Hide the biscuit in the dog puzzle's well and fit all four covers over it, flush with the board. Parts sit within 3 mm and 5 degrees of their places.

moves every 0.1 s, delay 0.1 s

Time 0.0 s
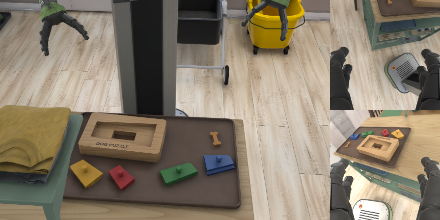C541 R413678547543550425410521463126t518426647i518574647m482574647r482426647e462637592 L588679573464578449408479533127t518574647i518426647m482426647r482574647e534627617

hold
R500502500 L500502500
R500507500e500508500 L500507500e500508500
R499515500e500515500 L500514501e500515500
R499522500e499521500 L499522501e500520500
R500525500e500523500 L499525500e500523500
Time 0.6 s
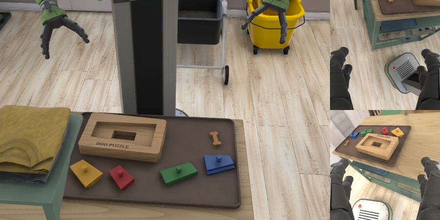C541 R413682547543550425410521463126t518426647i518574647m482574647r482426647e462640592 L588683573464578449408480533127t518574647i518426647m482426647r482574647e534630617

R500526501e500524500 L499526500e500525500
R500525501e500524500 L500524500e500524500
R500523500e500524500 L500523500e500523500
R500522500e500523500 L500522500e500523500
R499521500e500522500 L499521500e500523500
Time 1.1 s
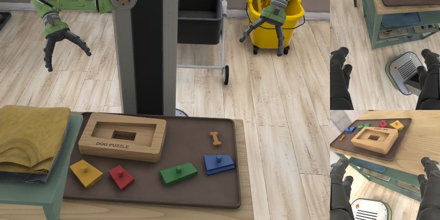C541 R413696547543550425410521463126t518426647i518574647m482574647r482426647e462653592 L588697573464578449408479533127t518574647i518426647m482426647r482574647e534642617

R499521500e500522500 L499520500e500522500
R500522500e500522500 L499521501e500521500
R500518501e500519500 L500518501e500519500
R500512501e500515500 L500512500e500515500
hold
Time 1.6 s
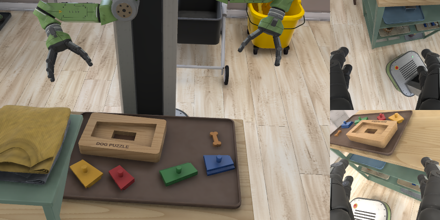C541 R413706548543550425410521463126t518426647i518574647m482574647r482426647e462664592 L588707573464578449408479533127t518574647i518426647m482426647r482574647e534654617

hold
hold
hold
R494496495499498503500t500501500i500499500m500499500r500501500
R488492488498496508500t500507500i500494500m500494500r500506500
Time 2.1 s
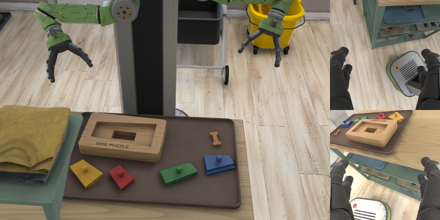C541 R413707547543550425410521462126t518426647i518574647m482574647r482426647e462666592 L588708573464578449408479533127t518574647i518426647m482426647r482574647e534656617

R480492478496492514500t500512500i500488500m500488500r500512500
R475495469494489519500t500511500i500489500m500489500r500511500
R473498461493487523500t500509499i500489499m500490499r500511499
R475500456493487524500t500506500i500489500m500489500r500511500
R481500452493486524500t500505500i500489500m500489500r500511500
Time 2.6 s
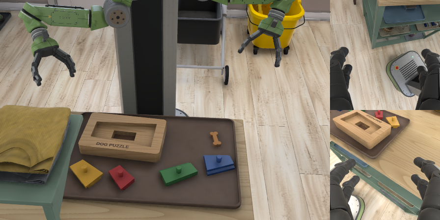C541 R401704532540556428417489445102t518441647i518558647m482559647r482442647e452673595 L588708573464578449408479533127t518574647i518426647m482426647r482574647e534656617

R487500451494485524500t500505500i500488500m500488500r500512500
R493500449494485524500t500507500i500489500m500489500r500511500
R498501448494485524500t500508500i500489500m500489500r500511500
R505501448495485523500t500508500i500488500m500488500r500512500
R511500448495484522500t500509500i500488500m500488500r500512500
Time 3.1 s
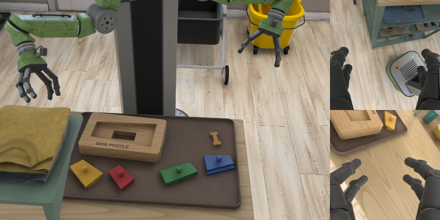C541 R397705505534565432448453429075t518451647i518542647m482542647r482458647e438678592 L588708573464578449408479533127t518574647i518426647m482426647r482574647e534656617

R517500449495484522500t500509500i500488500m500488500r500512500
R523501450496483521500t500509500i500488500m500488500r500512500
R529501453496483521500t500511500i500488500m500488500r500512500
R534500456496483520500t500512500i500488500m500488500r500512500
R539501459497484519500t500512500i500494500m500494500r500506500
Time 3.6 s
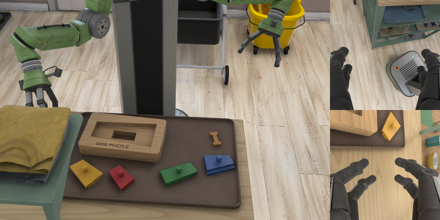C541 R409706479528572436493435424043t518465647i518524647m482525647r482476647e432679583 L588708573464578449408479533127t518574647i518426647m482426647r482574647e534656617

R543501462497483519500t500512500i500495500m500495500r500505500
R547502467498483518500t500503499i500495498m500495498r500505498e505500480
R550501470498483517500t500511496i500482493m500481493r500518493e508500480
R553501474498483517500t500504500i500499500m500499500r500501500e510498481
R556501478498483516500t500503501i500504502m500504502r500496502e513496482
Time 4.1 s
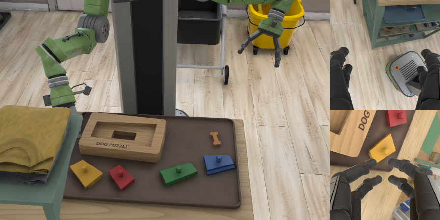C541 R433707460523577441537437432014t518480645i518510644m482510644r482490644e434678571 L588708573464578449408479533127t518574647i518426647m482426647r482574647e534656617

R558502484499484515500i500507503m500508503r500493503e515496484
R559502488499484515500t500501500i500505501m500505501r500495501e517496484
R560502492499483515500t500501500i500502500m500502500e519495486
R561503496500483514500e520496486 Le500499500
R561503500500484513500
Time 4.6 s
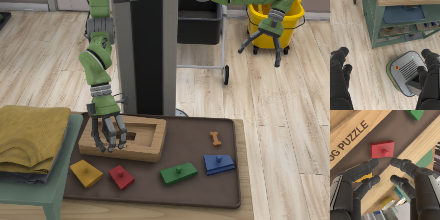C541 R464709453517582445571451450020t518482646i518518646m482518646r482482646e442676562 L588708573464578449408479533127t518574647i518426647m482426647r482574647e534656617

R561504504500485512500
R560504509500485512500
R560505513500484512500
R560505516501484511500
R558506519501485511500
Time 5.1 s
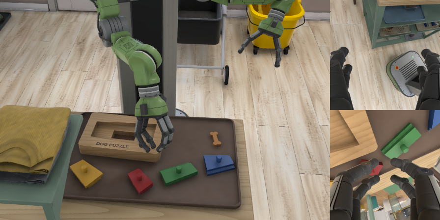C541 R496711457512585449592471473020t518482646i518518646m482518646r482482646e454673557 L588708573464578449408479533127t518574647i518426647m482426647r482574647e534656617

R557506523501485511500
R556508526501485510500
R554509529501485510500
R551510531501486509500
R546511530502487508500
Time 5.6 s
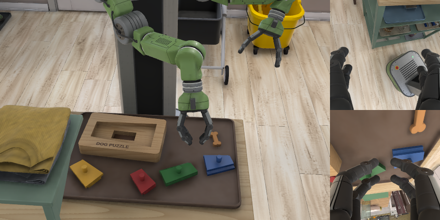C541 R526716471508588454600490499020t518482646i518518646m482518646r482482646e469669557 L588708573464578449408479533127t518574647i518426647m482426647r482574647e534656617

R538513528502489507500
R526512521501492504500
R515511514501495502500
R506506506
R501502502500499500500
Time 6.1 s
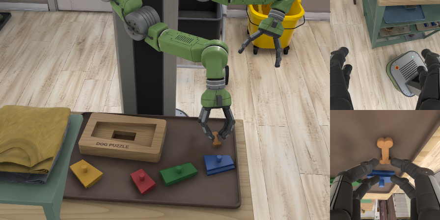C541 R542722482506590457599500514020t518482646i518518646m482518646r482482646e478665559 L588708573464578449408479533127t518574647i518426647m482426647r482574647e534656617

hold
hold
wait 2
R498498501
hold
hold
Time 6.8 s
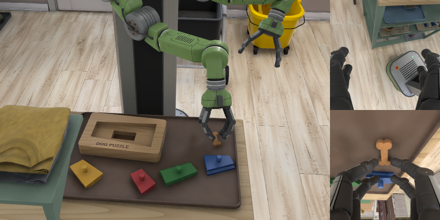C541 R542723482506590456599500514020t518482646i518518646m482518646r482482646e479665559 L588708573464578449408479533127t518574647i518426647m482426647r482574647e534656617

hold
R499503500t500505500i500496500m500496500r500505500
R499506499
R499506499i500496500m500496500
R499503500t500505500i500495500m500495500r500505500
Rr500505500
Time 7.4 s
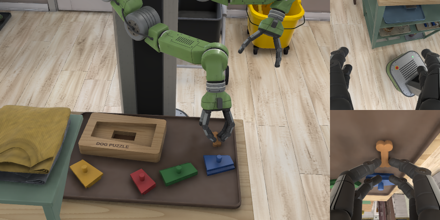C541 R542725481506590456599500514012t518487646i518514646m482514646r482486646e479665559 L588708573464578449408479533127t518574647i518426647m482426647r482574647e534656617

Rt500504500i500495500m500495500r500505500
Rt500505500i500495500m500495500r500505500
Ri500495500m500495500r500505500
Rt500505500i500495500m500495500r500505500
Rt500501499i500497499m500497499r500503499
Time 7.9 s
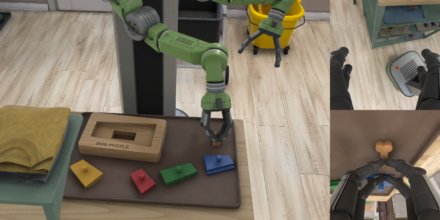C541 R542725482506590456599500514000t518493647i518508647m482508647r482493647e479666559 L588708573464578449408479533127t518574647i518426647m482426647r482574647e534656617

Rt500506497i500490496m500491496r500509496
Rt500511494i500483491m500484491r500516491
Rt500515493i500480489m500481489r500520489
Rt500510496i500486493m500487494r500513494
Rt500507497i500491496m500492497r500508497
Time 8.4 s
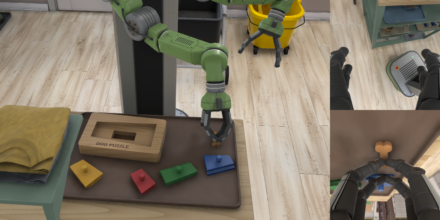C541 R542725482506590456599500514000t518493647i518507647m482506646r482495646e479666559 L588708573464578449408479533127t518574647i518426647m482426647r482574647e534656617

hold
R499498501
R497491501500499500500
R492483501500497500500
R480477500500491500500
R468476501500484500500i500489495m500491496r500509496
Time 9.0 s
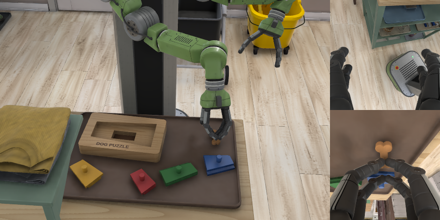C541 R540722482507590457599500516000t518493647i518507647m482506646r482494646e477666559 L588708573464578449408479533127t518574647i518426647m482426647r482574647e534656617

R462480501500481500500t500509496i500487494m500489495r500511495
R462486501500481500500t500510495i500485493m500487494r500513493
R469491501500485500500t500512494i500483491m500485492r500515492
R480495500500490500500t500513493i500482490m500483491r500517491
R490498500t500512495i500483492m500485493r500515493
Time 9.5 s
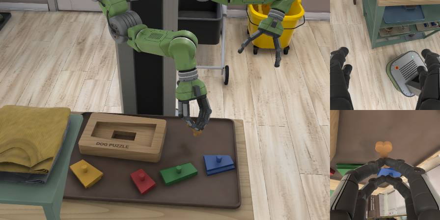C541 R524713482520590461589500545000t518493647i518507647m482506646r482495646e463672564 L588708573464578449408479533127t518574647i518426647m482426647r482574647e534656617

Rt500507497i500489495m500491496r500509496
Ri500490496m500492497r500508497
hold
R498499501500499500500r500508496
R489498501500495500500i500490495
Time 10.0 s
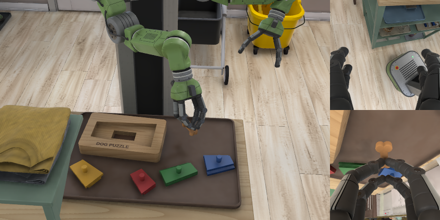C541 R521712482521590461588500548000t518494647i518508647m482506646r482495646e461673565 L588708573464578449408479533127t518574647i518426647m482426647r482574647e534656617

R478497501500489500500
R463497501500482500500
R451496502500476500500i500489495m500491496r500509496
R444497503500472500500t500509496i500487494m500489495r500511495
R441498502500471500500t500510495i500485493m500487494r500513494 L499499501
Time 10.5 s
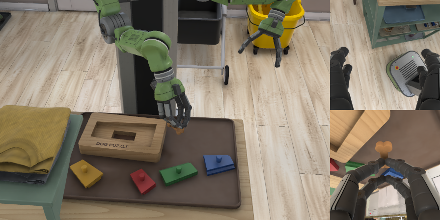C541 R508711482530590468573500568000t518493647i518508647m482506646r482495646e453675567 L588708573464578449408479533127t518574647i518426647m482426647r482574647e534656617

R440501502500470501500t500511494i500483491m500485492r500515492
R441503502500471501500t500513493i500481490m500483491r500517491
R447507503501473501500t500514493i500479489m500482490r500519490
R454510502501477501500
R469513501500485500500
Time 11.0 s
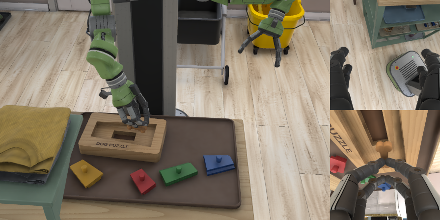C541 R478712483542590487529500596000t518494647i518508647m482506646r482495646e442675566 L588708573464578449408479533127t518574647i518426647m482426647r482574647e534656617

R484514501500492500500
R494509502t500512494i500482491m500485492r500516492
Rt500508497i500488495m500491496r500510496
Rt500507497i500490496m500493497r500508497
hold
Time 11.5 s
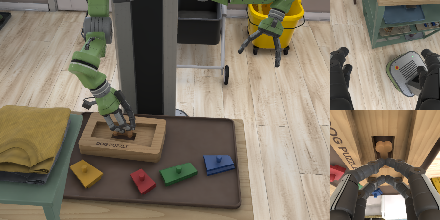C541 R469718484544590494514500599000t518494647i518508647m482506646r482495646e440675564 L588708573464578449408479533127t518574647i518426647m482426647r482574647e534656617

R500499500i500490495r500508496
hold
R500502500
R500506500501500500500
R500509500
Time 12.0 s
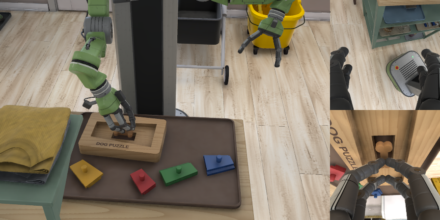C541 R469718484543590494514500599000t518494647i518508647m482506646r482495646e440675563 L588708573464578449408479533127t518574647i518426647m482426647r482574647e534656617

R500510500
R500509500500499500500
R500507500
R500504501
hold
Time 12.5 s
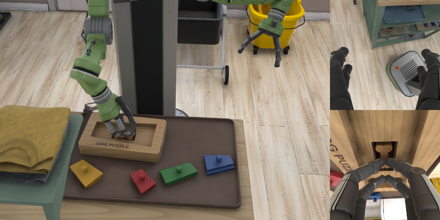C541 R469723483543590495513499599000t518494647i518508647m482506646r482495646e440676563 L588708573464578449408479533127t518574647i518426647m482426647r482574647e534656617

Rt500508496i500488494m500490495r500510495
hold
Rt500509495i500486493m500488494r500512494
Rt500508496i500487494m500489495r500511495
Rt500503498i500494497m500495498r500504498
R500499501t500498500i500500499m500502500r500497500
R500498501t500496500i500503500m500504501r500495501
R500494500i500504500
R499489500
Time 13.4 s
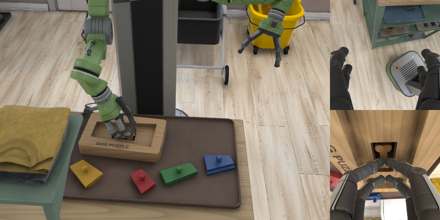C541 R470723483543590495513499599002t518491646i518509646m482508646r482491646e440676563 L588708573464578449408479533127t518574647i518426647m482426647r482574647e534656617

R499489501i500501500
Rm500501500
hold
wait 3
R501499501
hold
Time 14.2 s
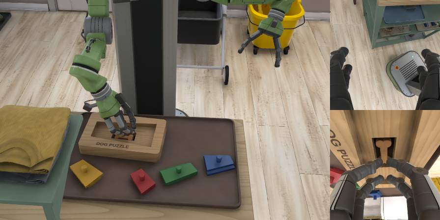C541 R469720483543590495513499599005t518489646i518510646m482510647r482490647e440675562 L588708573464578449408479533127t518574647i518426647m482426647r482574647e534656617

hold
hold
R503493498500503501500t500494500i500506500m500506500r500494500
R508486494501507501500t500489500i500511500m500511500r500488500
R516484486501513502500t500485500i500515500m500515500r500485500
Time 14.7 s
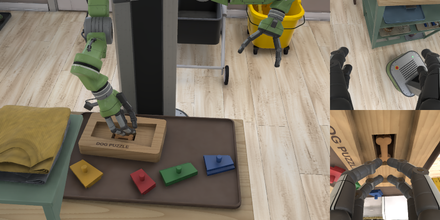C541 R471718482542590494516499599010t518486647i518513646m482513647r482487647e440675562 L588708573464578449408479533127t518574647i518426647m482426647r482574647e534656617

R524486479501518503500m500512500r500488500
R529491474501523503500
R531494472500525503500
R532498473499526502500
R531499473499526502500
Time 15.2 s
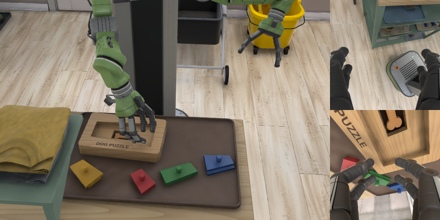C541 R484713470533593482551499586037t518473647i518526646m482526647r482474647e446671556 L588708573464578449408479533127t518574647i518426647m482426647r482574647e534656617

R530500473498526501500
R531500472497526500500
R531502473497526499500
R530503474496526498500
R527504476495524498500
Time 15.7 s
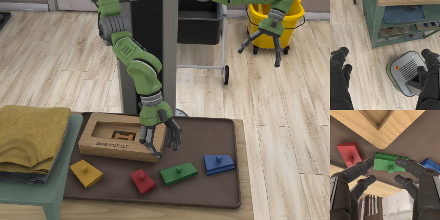C541 R501714455520592467585501553037t518473647i518526646m482527647r482473647e457666547 L588708573464578449408479533127t518574647i518426647m482426647r482574647e534656617

R523504479496521498500
R517503485496515498500
R511502491497510498500
R504502496
R501499499
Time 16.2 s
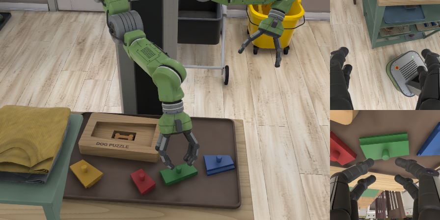C541 R511716446512589457596500526037t518473647i518526646m482527647r482473647e466660541 L588708573464578449408479533127t518574647i518426647m482426647r482574647e534656617

hold
hold
R499500501
hold
hold
R498500501
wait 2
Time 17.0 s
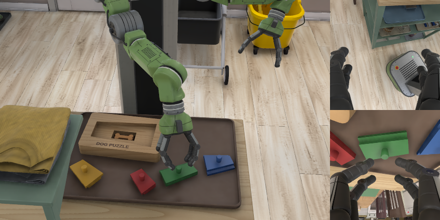C541 R511716446512589457596500526037t518473647i518526646m482527647r482473647e467659541 L588708573464578449408479533127t518574647i518426647m482426647r482574647e534656617

hold
R500505498t500505500i500495500m500494500r500506500
R501512496500501500500t500511500i500489500m500489500r500512500
R501514497t500512500i500489500m500488500r500513500
R501512498t500506500i500495500m500495500r500502499
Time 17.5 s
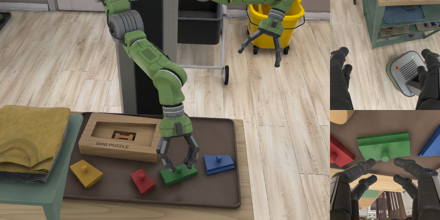C541 R511719445512589457597500526028t518478647i518522646m482522647r482478647e467659540 L588708573464578449408479533127t518574647i518426647m482426647r482574647e534656617

R500508499t500504498i500493498m500492497r500508497
R499505500t500509496i500487495m500486494r500514494
R499502501t500514494i500480491m500480491r500521491
R499501501i500482492r500516493
Ri500482493m500490496r500511496
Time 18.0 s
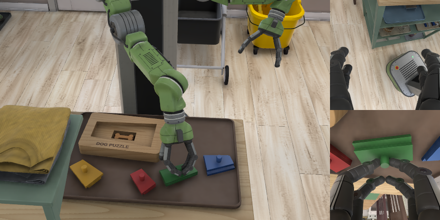C541 R511723444511589456597500525012t518486645i518514645m482506643r482494643e468658539 L588708573464578449408479533127t518574647i518426647m482426647r482574647e534656617

Rr500510496
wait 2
R498491503499499500500
R497480505499497500500
R493467512499491499500
R487462521498484498500
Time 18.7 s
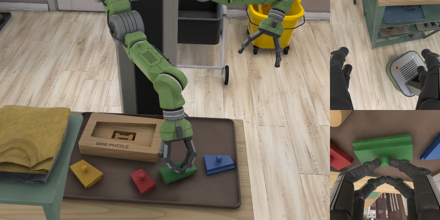C541 R511720445512589456596500527012t518486645i518514646m482506643r482495643e467659541 L588708573464578449408479533127t518574647i518426647m482426647r482574647e534656617

R481467529497478498500
R478476533497474498500e474522526
R477485535498472497500e475520525
R477490536498471497500e476516523
R477495536498471496500e478511522
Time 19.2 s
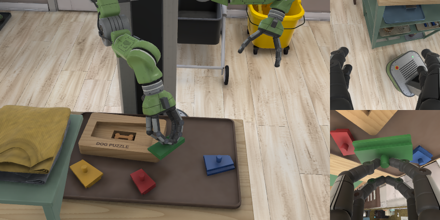C541 R502705459532586461578499562012t518486645i518514646m482506643r482495643e454670554 L588708573464578449408479533127t518574647i518426647m482426647r482574647e534656617

R477501536499472496500e480510519
R479507532499474496500
R482512528499477497500
R487515520500484498500
R492514511501491499500
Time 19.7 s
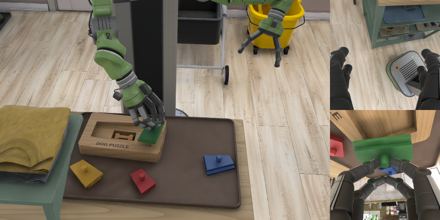C541 R492706477552582478541498591012t518486645i518514646m482506643r482495643e445675563 L588708573464578449408479533127t518574647i518426647m482426647r482574647e534656617

R497509505
hold
hold
hold
hold
hold
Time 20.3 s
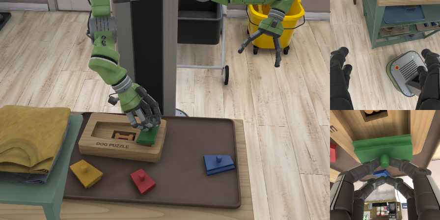C541 R490711480555582483534497594012t518486645i518514646m482506643r482495643e443676565 L588708573464578449408479533127t518574647i518426647m482426647r482574647e534656617

hold
R500499500
hold
R500499501
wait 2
R498501501500500499500
R497503501500499498500
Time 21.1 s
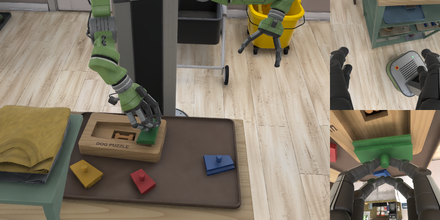C541 R490710480555582483534497594012t518486645i518514646m482506643r482495643e444676564 L588708573464578449408479533127t518574647i518426647m482426647r482574647e534656617

R496504502
R495503502
R495502502
R495501501
R495501501500500501500
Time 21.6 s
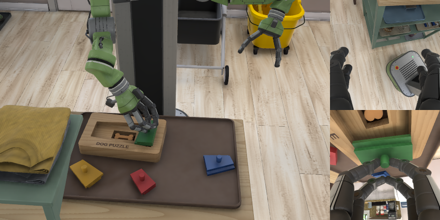C541 R488713480556581484533496594012t518486645i518514646m482506643r482495643e443677565 L588708573464578449408479533127t518574647i518426647m482426647r482574647e534656617

R497502501500500505500
R500503501501500508500
R503503500501500509500
R503504500501500508500
R503504500501500506500
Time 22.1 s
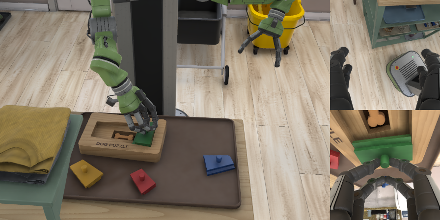C541 R488714480547587485533499594012t518486645i518514646m482506643r482495643e444676564 L588708573464578449408479533127t518574647i518426647m482426647r482574647e534656617

R502504501
R501505501
hold
hold
R500500501
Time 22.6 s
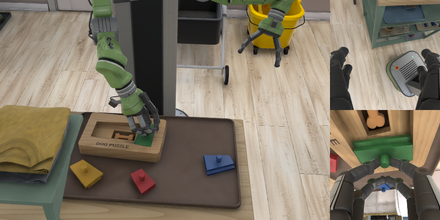C541 R488717480544589485533499594012t518486645i518514646m482506643r482495643e445676563 L588708573464578449408479533127t518574647i518426647m482426647r482574647e534656617

hold
Rt500510496i500483493m500491496r500509496
Rt500505498i500492497m500496498r500504498
R500499501t500499500i500501500m500501500r500499500
hold
R499498500t500499500i500502500m500502500r500498500
R499494500t500498500i500502500m500502500r500498500
R500488501t500496500i500504500m500504500r500496500
R510486497500504501500t500490500i500510500m500514502r500486502
R523487491500510501500m500515503r500484503
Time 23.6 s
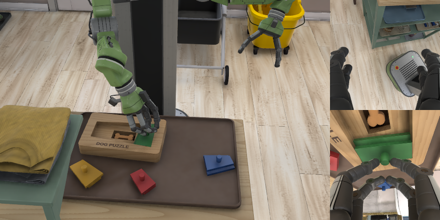C541 R488714480544589485533499594019t518483646i518517646m482509643r482491643e445675563 L588708573464578449408479533127t518574647i518426647m482426647r482574647e534656617

R538490484499515501500m500513502r500486502
R548495481499519500500t500498500m500508501r500492501
R553498479498522499500t500499501m500504501r500496501
R554500478498523499500
R554501478497523499500
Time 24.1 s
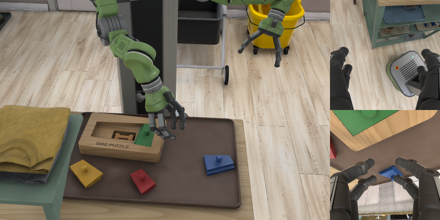C541 R508711471537589473558500581037t518474646i518527646m482525646r482475646e455672557 L588708573464578449408479533127t518574647i518426647m482426647r482574647e534656617

R554503479496522498500
R550505481496521497500
R546506482496519496500
R534508487497515497500
R522508492498509498500
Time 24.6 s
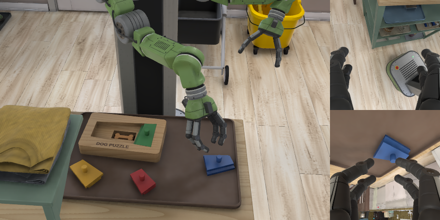C541 R536713460526586457585501553037t518473647i518527646m482526647r482474647e472662549 L588708573464578449408479533127t518574647i518426647m482426647r482574647e534656617

R510506496498505499500
hold
hold
hold
R500506498500500499500t500501500m500499500r500501500
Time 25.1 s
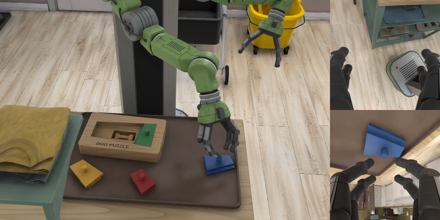C541 R542716458523585453589501545037t518473647i518527646m482526647r482474647e478659547 L588708573464578449408479533127t518574647i518426647m482426647r482574647e534656617

R501512496t500507500i500494500m500493500r500507500
R501514496t500512500i500489500m500488500r500512500
R500512498t500512500i500489500m500488500r500512500
R499508500t500506500i500490501m500495500r500506500
R499504500t500501500i500496501m500495500r500505500
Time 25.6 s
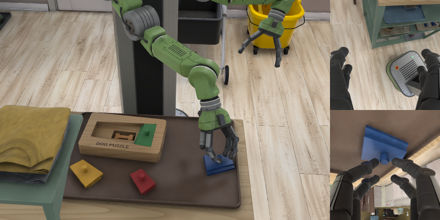C541 R543721456524585453589500545019t518484647i518518646m482517647r482483647e479657545 L588708573464578449408479533127t518574647i518426647m482426647r482574647e534656617

R499502500t500503499i500498499m500497499r500504499
Rt500509497i500491496m500489496r500511496
Rt500514494i500484492m500483492r500516492
Rt500514494i500481491m500483492r500516492
R499499501
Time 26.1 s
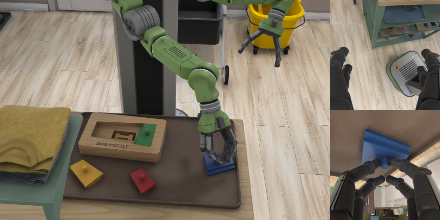C541 R543723456524585453589500545012t518487646i518515646m482507644r482494644e479657544 L588708573464578449408479533127t518574647i518426647m482426647r482574647e534656617

Rm500489495r500511495
Ri500482492
hold
R496494502500499500500
R492486503500497500500t500514494i500481491m500488494r500512494
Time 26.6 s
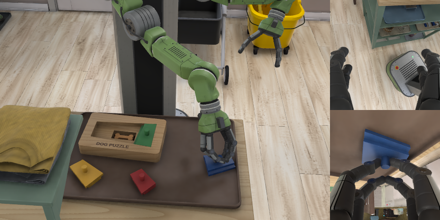C541 R543723456524585453589500545011t518488646i518515646m482506643r482494643e479657544 L588708573464578449408479533127t518574647i518426647m482426647r482574647e534656617

R481478507499492499500
R467473512498486499500
R455474517498481499500
R449476519498478499500
R446481520498476499500
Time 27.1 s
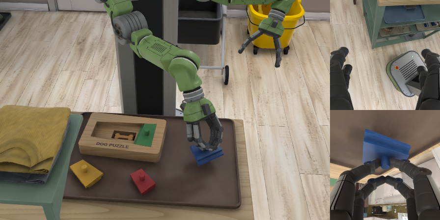C541 R531712460533583456579500561011t518488646i518515646m482506643r482494643e467667552 L588708573464578449408479533127t518574647i518426647m482426647r482574647e534656617

R446484519498476499500
R445488519498476498500
R445490520498476498500e472510509 Le500499500
R444492521499475498500
R444494520499475498500
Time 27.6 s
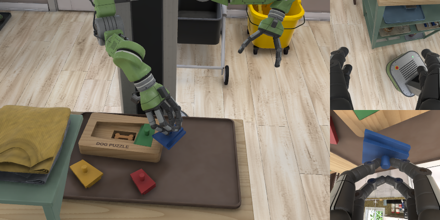C541 R503705470551581471547502588011t518488646i518515646m482506643r482494643e449674560 L588708573464578449408479533127t518574647i518426647m482426647r482574647e534656617

R443497519499475498500
R444501520499476498500
R447505519500477498500
R453512517500479498500
R465516512500484498500
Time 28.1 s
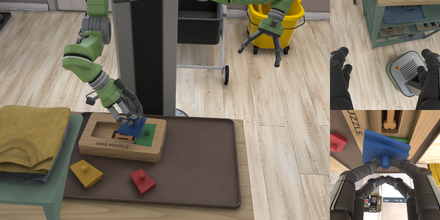C541 R474704481562578494506503600011t518488646i518515646m482506643r482494643e438673560 L588708573464578449408479533127t518574647i518426647m482426647r482574647e534656617

R479518508500491499500
R490513504500496500500
hold
hold
hold
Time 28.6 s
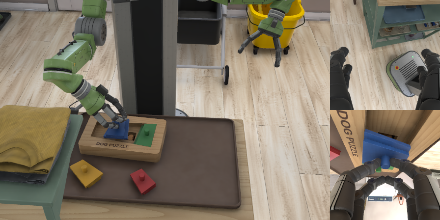C541 R464711485564577504490504599011t518488646i518515646m482506643r482494643e434673558 L588708573464578449408479533127t518574647i518426647m482426647r482574647e534656617

hold
R500500501
R500502501
R500504501499501499500
R499505501
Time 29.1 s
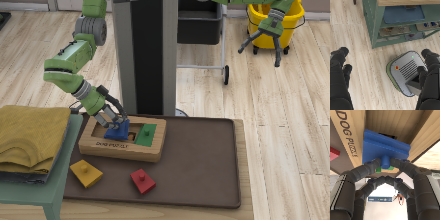C541 R464712485564577503490504599011t518488646i518515646m482506643r482494643e434673558 L588708573464578449408479533127t518574647i518426647m482426647r482574647e534656617

R498505501499501501500
R497504501500501503500
R498504502500500504500
R498503501501500505500
R499504501501500506500
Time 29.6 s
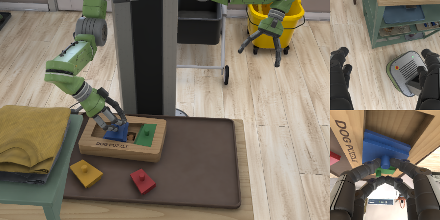C541 R463714485561579502491504599011t518488646i518515646m482506643r482494643e434674559 L588708573464578449408479533127t518574647i518426647m482426647r482574647e534656617

R499504501501500507500
R499504501501500506500
R499503501500500504500
R499502501
R499502501
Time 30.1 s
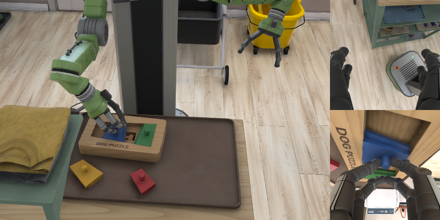C541 R462717485554584503491502600011t518488646i518515646m482506643r482494643e436674559 L588708573464578449408479533127t518574647i518426647m482426647r482574647e534656617

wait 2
R500500501t500510496i500486495m500491496r500509496
R500499501t500503499i500496499m500497499r500503499
Rt500499500i500501500m500501500r500499500
R500498501t500499500i500501500m500501500r500499500
R500492501t500498500i500502500m500502500r500498500
R500486500500501500500t500498500i500502500m500502500r500498500
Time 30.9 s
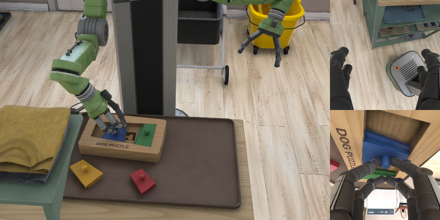C541 R462717485553584503491502600015t518486647i518517646m482507644r482493644e436674559 L588708573464578449408479533127t518574647i518426647m482426647r482574647e534656617

R503483494502507502500t500494500i500506500m500508501r500492501
R507483488504514505500t500489500i500511500m500515502r500485502
R511486481505521508500i500509500m500515502r500485502
R514491476506526509500i500504500m500512501r500488501
R515495474506529508500m500506501
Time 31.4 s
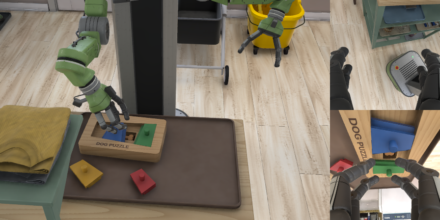C541 R465709478546589497514496599036t518475647i518527646m482521646r482479646e437671556 L588708573464578449408479533127t518574647i518426647m482426647r482574647e534656617

R514497474505530508500m500503501
R513499475503530507500
R512501475502530506500m500501500r500499501
R511501475501531506500
R511501475500532505500
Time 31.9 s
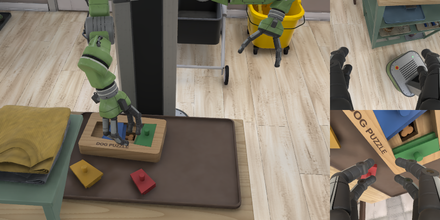C541 R472709464528594484564494576036t518474647i518526646m482526647r482474646e444668549 L588708573464578449408479533127t518574647i518426647m482426647r482574647e534656617

R511502476498531504500
R511503477497531503500
R510503477497531503500
R510503477496531502500
R510505478494531501500
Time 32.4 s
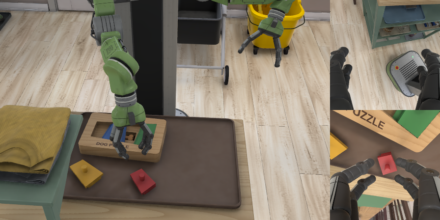C541 R478711450509595470596501529036t518474647i518526646m482526647r482473647e452664543 L588708573464578449408479533127t518574647i518426647m482426647r482574647e534656617

R510506479493531501500
R509507481492528500500
R508507484492524500500
R505508489494518500500
R503506493496512499500
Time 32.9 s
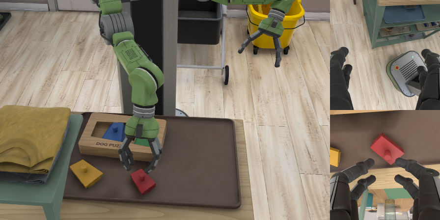C541 R483714439490591459598502479036t518474647i518526646m482526647r482473647e460659537 L588708573464578449408479533127t518574647i518426647m482426647r482574647e534656617

R501505498
hold
R498500502499500500500
hold
R499499501
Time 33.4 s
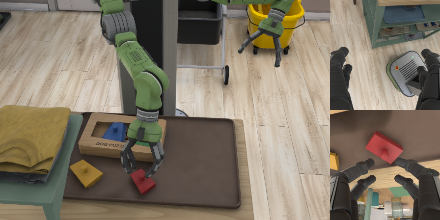C541 R483716438488590458596500472036t518474647i518526646m482526647r482473647e462658536 L588708573464578449408479533127t518574647i518426647m482426647r482574647e534656617

R499500500t500503500i500498500m500497500r500504500
R499506498t500509500i500492500m500492500r500509500
R498512497t500512500i500489500m500488500r500513500
R498513496t500511500i500489500m500488500r500512500
R498512498t500505500i500495500m500495500r500506500
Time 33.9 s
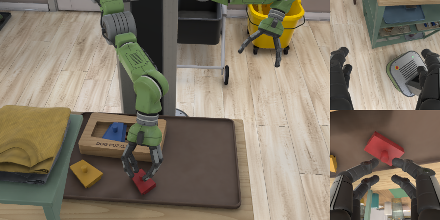C541 R483719437488590458596500472019t518484647i518519646m482518647r482483647e462657535 L588708573464578449408479533127t518574647i518426647m482426647r482574647e534656617

R499509499t500503500i500495500m500496500r500504499
R499506501t500504498i500495498m500496498r500505497
R499503501t500509496i500488495m500489495r500512495
R499502501i500490495m500491496r500509496
Rt500506498i500492497m500496499r500504499
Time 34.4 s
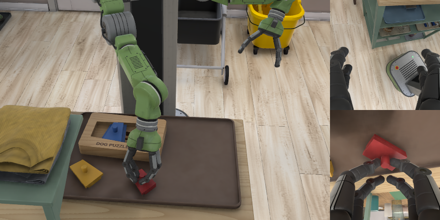C541 R482723436488590457596500472012t518487646i518515646m482508644r482493644e462657534 L588708573464578449408479533127t518574647i518426647m482426647r482574647e534656617

Rt500507497i500490496m500497499r500503499
Rt500508497i500487496m500494498r500506498
Rt500510496i500486495m500492497r500508497
R499499501t500512495i500483493m500490495r500510495
R498492503500496500500t500513494i500481492m500488494r500512494
R496484507500492500500t500511496i500484494m500491496r500509496
R492477512499484501500t500507498i500490497m500497499r500503499
R489475518499477501500t500508497i500488496m500495498r500505498
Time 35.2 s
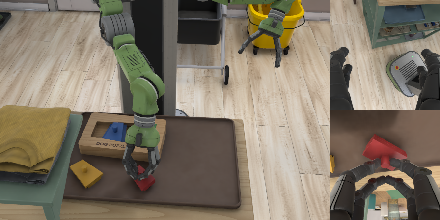C541 R482719438491590457598500480012t518487646i518515646m482507644r482495644e460659536 L588708573464578449408479533127t518574647i518426647m482426647r482574647e534656617

R487478522499471501500t500510496i500486495m500493497r500507497
R486481522498469501500t500511495i500483493m500491496r500509496
R486485523498469501500t500513494i500482492m500489494r500511494
R486488523498469500500i500481492r500511494
R486490523499468500500m500489494
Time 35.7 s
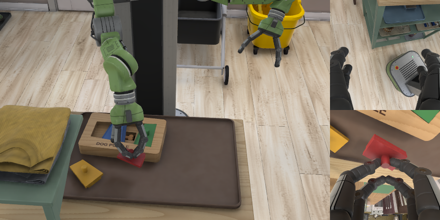C541 R475709449513588455595502532011t518488646i518515646m482507644r482495644e450668550 L588708573464578449408479533127t518574647i518426647m482426647r482574647e534656617

R485491523499468500500
R485491524498468500500
R485492524498469499500
R484494524499468499500
R484494524499468499500
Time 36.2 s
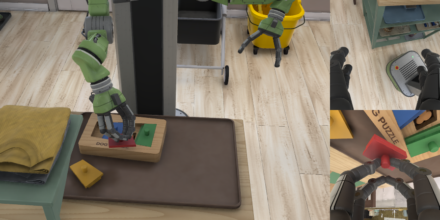C541 R468705462537587466562504578011t518488646i518515646m482507643r482495644e442671557 L588708573464578449408479533127t518574647i518426647m482426647r482574647e534656617

R484496524499468499500
R484496524499469499500
R484498525499469499500
R484499525499468498500
R483502524500468498500
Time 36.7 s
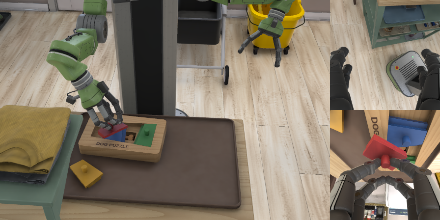C541 R460703475551585489510507599011t518488646i518515646m482507643r482495644e436670556 L588708573464578449408479533127t518574647i518426647m482426647r482574647e534656617

R483504523500469498500
R484508521500471498500
R486513519500475499500
R490515513500483499500
R495515508500491500500
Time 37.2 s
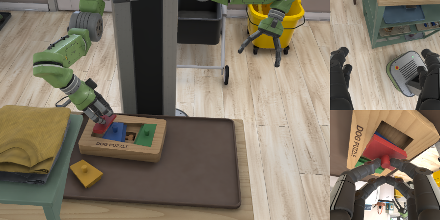C541 R452708486553584515461508592011t518488646i518515646m482507643r482495644e432665552 L588708573464578449408479533127t518574647i518426647m482426647r482574647e534656617

R498509504500496500500t500509497i500487495m500495498r500505498
R500503502t500505498i500492497m500499500r500501500
hold
R500499501500500501500r500501499
hold
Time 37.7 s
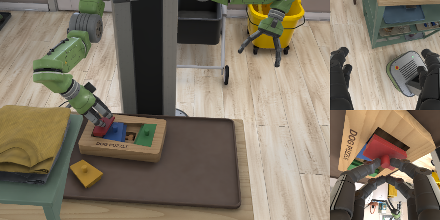C541 R451711488552583518456508589013t518487647i518515646m482508644r482494644e432666552 L588708573464578449408479533127t518574647i518426647m482426647r482574647e534656617

hold
hold
R500501501500501499500
R499503501500502498500
R498504501
R496504502500501501500
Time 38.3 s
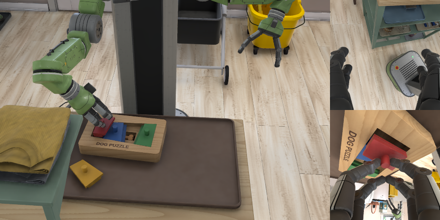C541 R451712488553583518457508590013t518487647i518515646m482508644r482494644e432667552 L588708573464578449408479533127t518574647i518426647m482426647r482574647e534656617

R496502502500500502500
R496501502500500503500
R498501501500500505500
R499501501501500506500
R501502501501500506500
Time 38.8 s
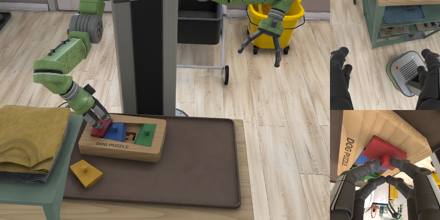C541 R449714488548586518457506590013t518487647i518515646m482508644r482494644e432667552 L588708573464578449408479533127t518574647i518426647m482426647r482574647e534656617

R502503500501500506500
R502504500500500504500
R501505501500500503500
R501505502
R501504501
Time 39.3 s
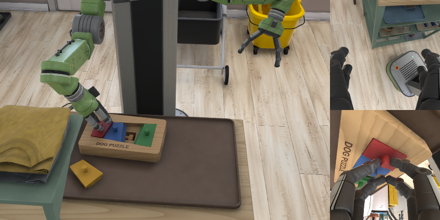C541 R450716488541589519457501590013t518487647i518515646m482508644r482494644e434668552 L588708573464578449408479533127t518574647i518426647m482426647r482574647e534656617

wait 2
R499500501
hold
Rt500505498i500494498m500499499
Rt500502500i500498500m500499500r500501500
R500499501t500499500i500501500m500501500r500499500
R500498501t500499500i500501500m500501500r500498500
R500497501t500498500i500502500m500502500r500498500
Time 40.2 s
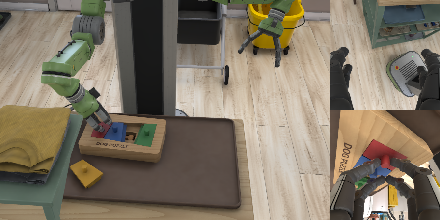C541 R450717488541589519457501590015t518486647i518516647m482508644r482493644e434669552 L588708573464578449408479533127t518574647i518426647m482426647r482574647e534656617

R500492501t500498500i500502500m500503500r500497500
R500488500500501500500t500494500i500506500m500508501r500492501
R500487496501507503500t500490500i500511500m500514502r500485502e501490498
R500490491503514507500i500509500m500514502r500485502e502491495
R500494487504521509500i500504500r500489501e504494495
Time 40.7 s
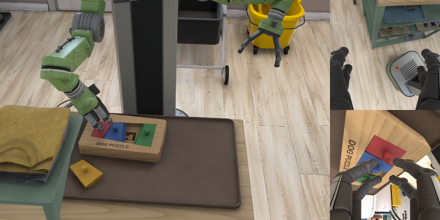C541 R450712486540590517463499593031t518477647i518524647m482518646r482483645e434666552 L588708573464578449408480533127t518574647i518426647m482426647r482574647e534656617

R500497484504526510500m500506501r500494501
R500497482503529511500t500499499
R499498482502529511500
R498499483501529510500m500501500r500499500
R497500483500529509500
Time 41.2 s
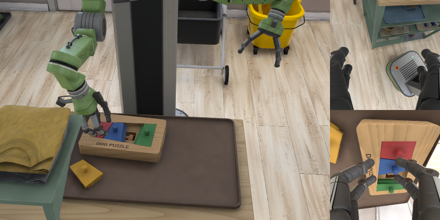C541 R450711477528596506512490599037t518474646i518526647m482526647r482475647e436664549 L588708573464578449408479533127t518574647i518426647m482426647r482574647e534655617

R497500483500529508500
R497500483499529507500
R496500483498530506500
R496500483497530506500
R495500484497530505500
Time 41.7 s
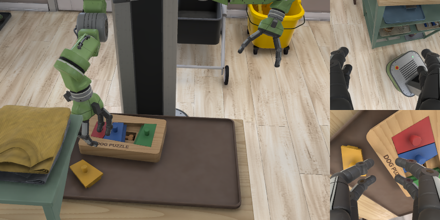C541 R448712467515599493563496578037t518474646i518526647m482526647r482474647e438663547 L588708573464578449408479533127t518574647i518426647m482426647r482574647e534655617

R495500485496530505500
R495500485495530504500
R495500485494530503500
R494500485493530503500
R493501486492529502500
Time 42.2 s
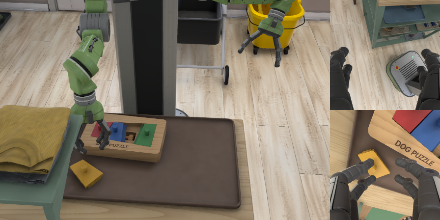C541 R445712458501598481594506533037t518474646i518526647m482526647r482474647e441663546 L588708573464578449408479533127t518574647i518426647m482426647r482574647e534655617

R494501487492529501500
R494501487491529500500
R494501488490529500500
R494502489489528499500
R495503490489526499500
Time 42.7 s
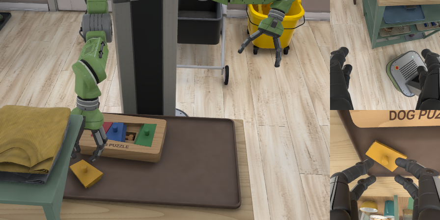C541 R441713450486594470597507479037t518474646i518526647m482526647r482474647e443663545 L588708573464578449408479533127t518574647i518426647m482426647r482574647e534655617

R496504491490523499500
R497505494492516499500
R498505497495510499500
R499503499497505499500
hold
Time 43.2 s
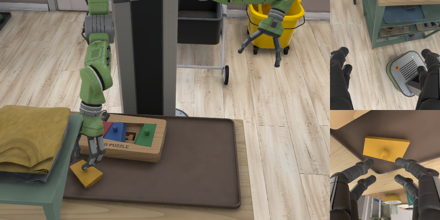C541 R439716446478590463586500449037t518474646i518526647m482526647r482474647e444664546 L588708573464578449408479533127t518574647i518426647m482426647r482574647e534655617

hold
hold
R498505499t500505500i500494500m500494500r500505500
R497511497t500510500i500489500m500488500r500511500
R497514497t500511500i500488500m500488500r500512500
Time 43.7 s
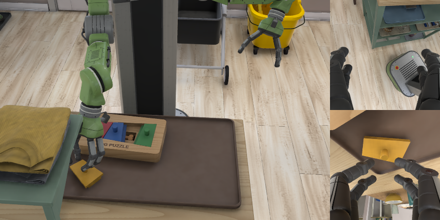C541 R439718445478590462586500449032t518476646i518524647m482524647r482476647e444665546 L588708573464578449408479533127t518574647i518426647m482426647r482574647e534655617

R498512498500500501500t500505501i500495500m500495500r500505500
R499509500t500504499i500493498m500493498r500507498
R500505500t500508497i500486495m500486495r500513495
R500502500t500514494i500479491m500479491r500520491
R499501501r500516493
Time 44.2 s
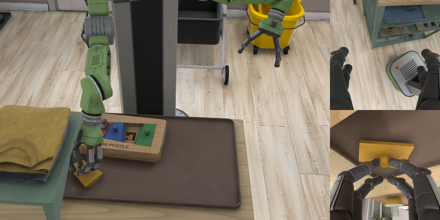C541 R438723444477590463586501449013t518485646i518513646m482508644r482491644e444665544 L588708573464578449408479533127t518574647i518426647m482426647r482574647e534655617

Rt500514494
hold
Rt500513495
hold
R500499502500499500500
R502492503500496500500
R505484505499491500500
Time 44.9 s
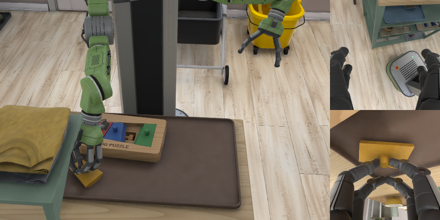C541 R438723444477590463586501450012t518485646i518513646m482505643r482494643e444665544 L588708573464578449408479533127t518574647i518426647m482426647r482574647e534655617

R510477509499483500500
R515477515499475501500
R518480518498470501500e497512524
R519484518498468500500e496512523
R519487518498468500500e495509520
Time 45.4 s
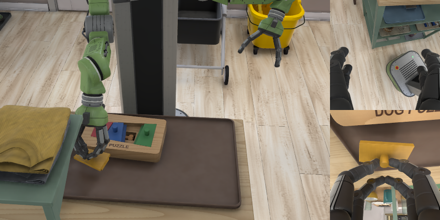C541 R446713451493589454599501487012t518485646i518513646m482505643r482494643e443669554 L588708573464578449408479533127t518574647i518426647m482426647r482574647e534655617

R520489518498467500500e496506518
R520492519498467500500e496505515
R519492520498467499500e496503512
R519493520498467499500e496502508
R519494520498467499500e497501504
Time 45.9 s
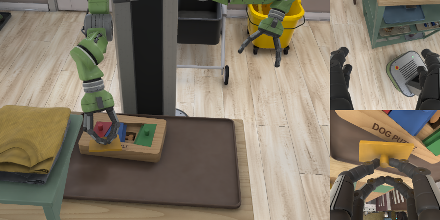C541 R457707461521587455589502545012t518485646i518513646m482505643r482494643e440672563 L588708573464578449408479533127t518574647i518426647m482426647r482574647e534655617

R519496520499467499500e497500501
R518496520499467499500e497499497
R518497520499467498500
R518498520499467498500
R517499520499467498500
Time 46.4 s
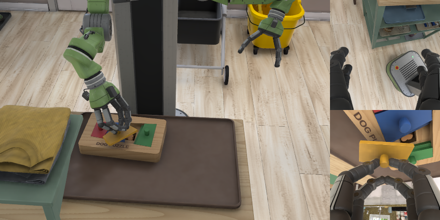C541 R468706472545585473548503588012t518485646i518513646m482505643r482494643e439673564 L588708573464578449408479533127t518574647i518426647m482426647r482574647e534655617

R517501520500467498500
R516504519500469498500
R513507516500474498500
R509510512500481498500
R506511508500488499500
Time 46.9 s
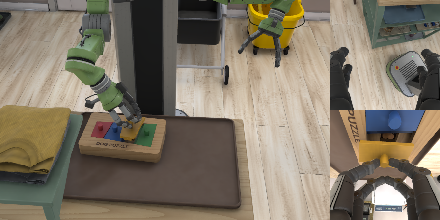C541 R476708482555583499496503600012t518485646i518513646m482505643r482494643e439670559 L588708573464578449408479533127t518574647i518426647m482426647r482574647e534655617

hold
R500502502
R499499501500500500500
hold
R500500501
R499502501500501499500
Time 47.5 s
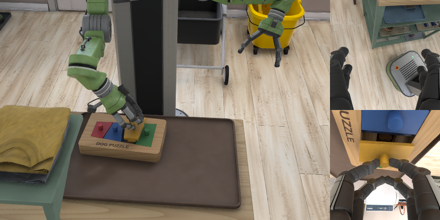C541 R477711483556583503489503599012t518485646i518513646m482505643r482494643e440670557 L588708573464578449408479533127t518574647i518426647m482426647r482574647e534655617

R499504501500502499500
R498505501500502499500
R497504502
R495503502
R495503502
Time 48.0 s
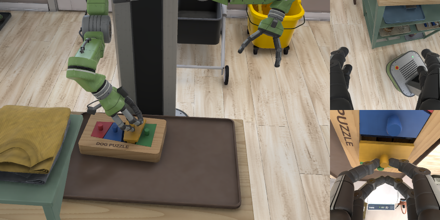C541 R476713483557582502491503600012t518485646i518513646m482505643r482494643e439671558 L588708573464578449408479533127t518574647i518426647m482426647r482574647e534655617

R496503501500500502500
R497502501500500504500
R499501501500500505500
R502501501501500507500
R503502500501500507500
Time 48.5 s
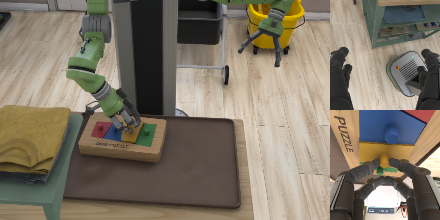C541 R474715484553585502491503600012t518485646i518513646m482505643r482494643e440671559 L588708573464578449408479533127t518574647i518426647m482426647r482574647e534655617

R503503500501500506500
R502504501
R501504501500500502500
hold
R500500501500500501500
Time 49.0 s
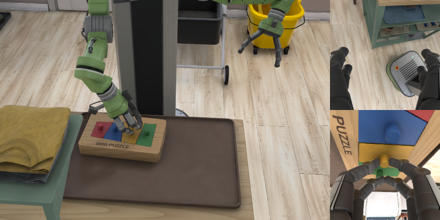C541 R476717484546589504491501600012t518486646i518513646m482505643r482494643e441671558 L588708573464578449408479533127t518574647i518426647m482426647r482574647e534655617

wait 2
Rt500509497i500488496m500493497r500507498
Rt500502499i500497499m500498499r500502499
R500499501t500499500i500501500m500501500r500499500
R500497501t500499500i500501500m500501500
R500492501t500498500i500502500m500502500r500498500
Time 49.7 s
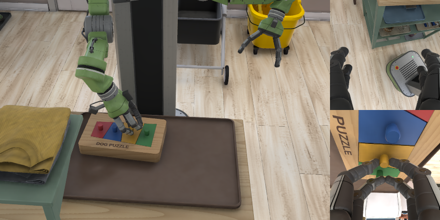C541 R476717484545589504491500600015t518484646i518515646m482507644r482493643e442671557 L588708573464578449408479533127t518574647i518426647m482426647r482574647e534655617

R500486501t500498500i500502500m500502500r500498500
R499476502500501500500t500493500i500507500m500511501r500491501
R498467505500503500500t500488500i500512500m500518502r500483502
R496458513500509500500t500484500i500517500m500523502r500478503
R493455522501515500500t500482500i500519500m500523502r500476502
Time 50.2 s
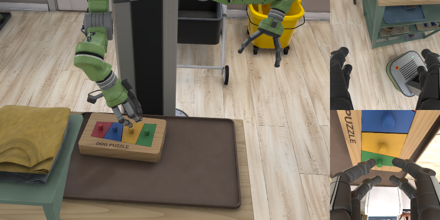C541 R475705485545589502494501600033t518474647i518523646m482519645r482481645e441668558 L588708573464578449408479533127t518574647i518426647m482426647r482574647e534655617

R493464522501514499500t500485500i500517500m500520501r500480501
R495478516501510499500t500491500
R498491508501506500500r500493500
R499497502
hold
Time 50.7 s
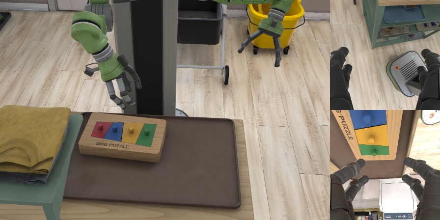C541 R473692492545589493514500599069t518457647i518542646m482542646r482458646e440665567 L588708573464578449408479533127t518574647i518426647m482426647r482574647e534655617

hold
hold
hold
R500500502
hold
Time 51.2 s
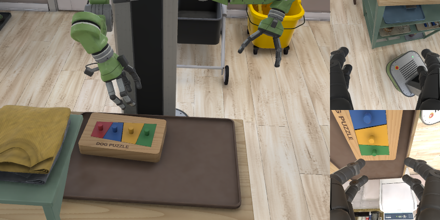C541 R473692492545589494514500599069t518457647i518543646m482542646r482458646e440665567 L588708573464578449408479533127t518574647i518426647m482426647r482574647e534655617

hold
hold
hold
hold
hold
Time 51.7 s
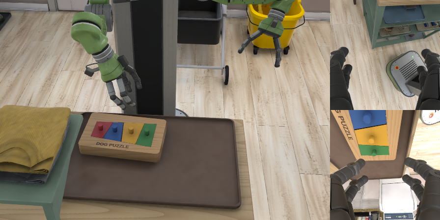C541 R473692492545589494514500599069t518457647i518543646m482542646r482458646e440665567 L588708573464578449408479533127t518574647i518426647m482426647r482574647e534655617

hold
hold
hold
hold
hold
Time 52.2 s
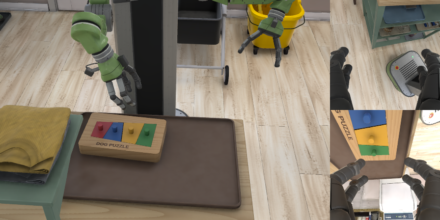C541 R473692492545589494514500599069t518457647i518543646m482542646r482458646e440665567 L588708573464578449408479533127t518574647i518426647m482426647r482574647e534655617

done
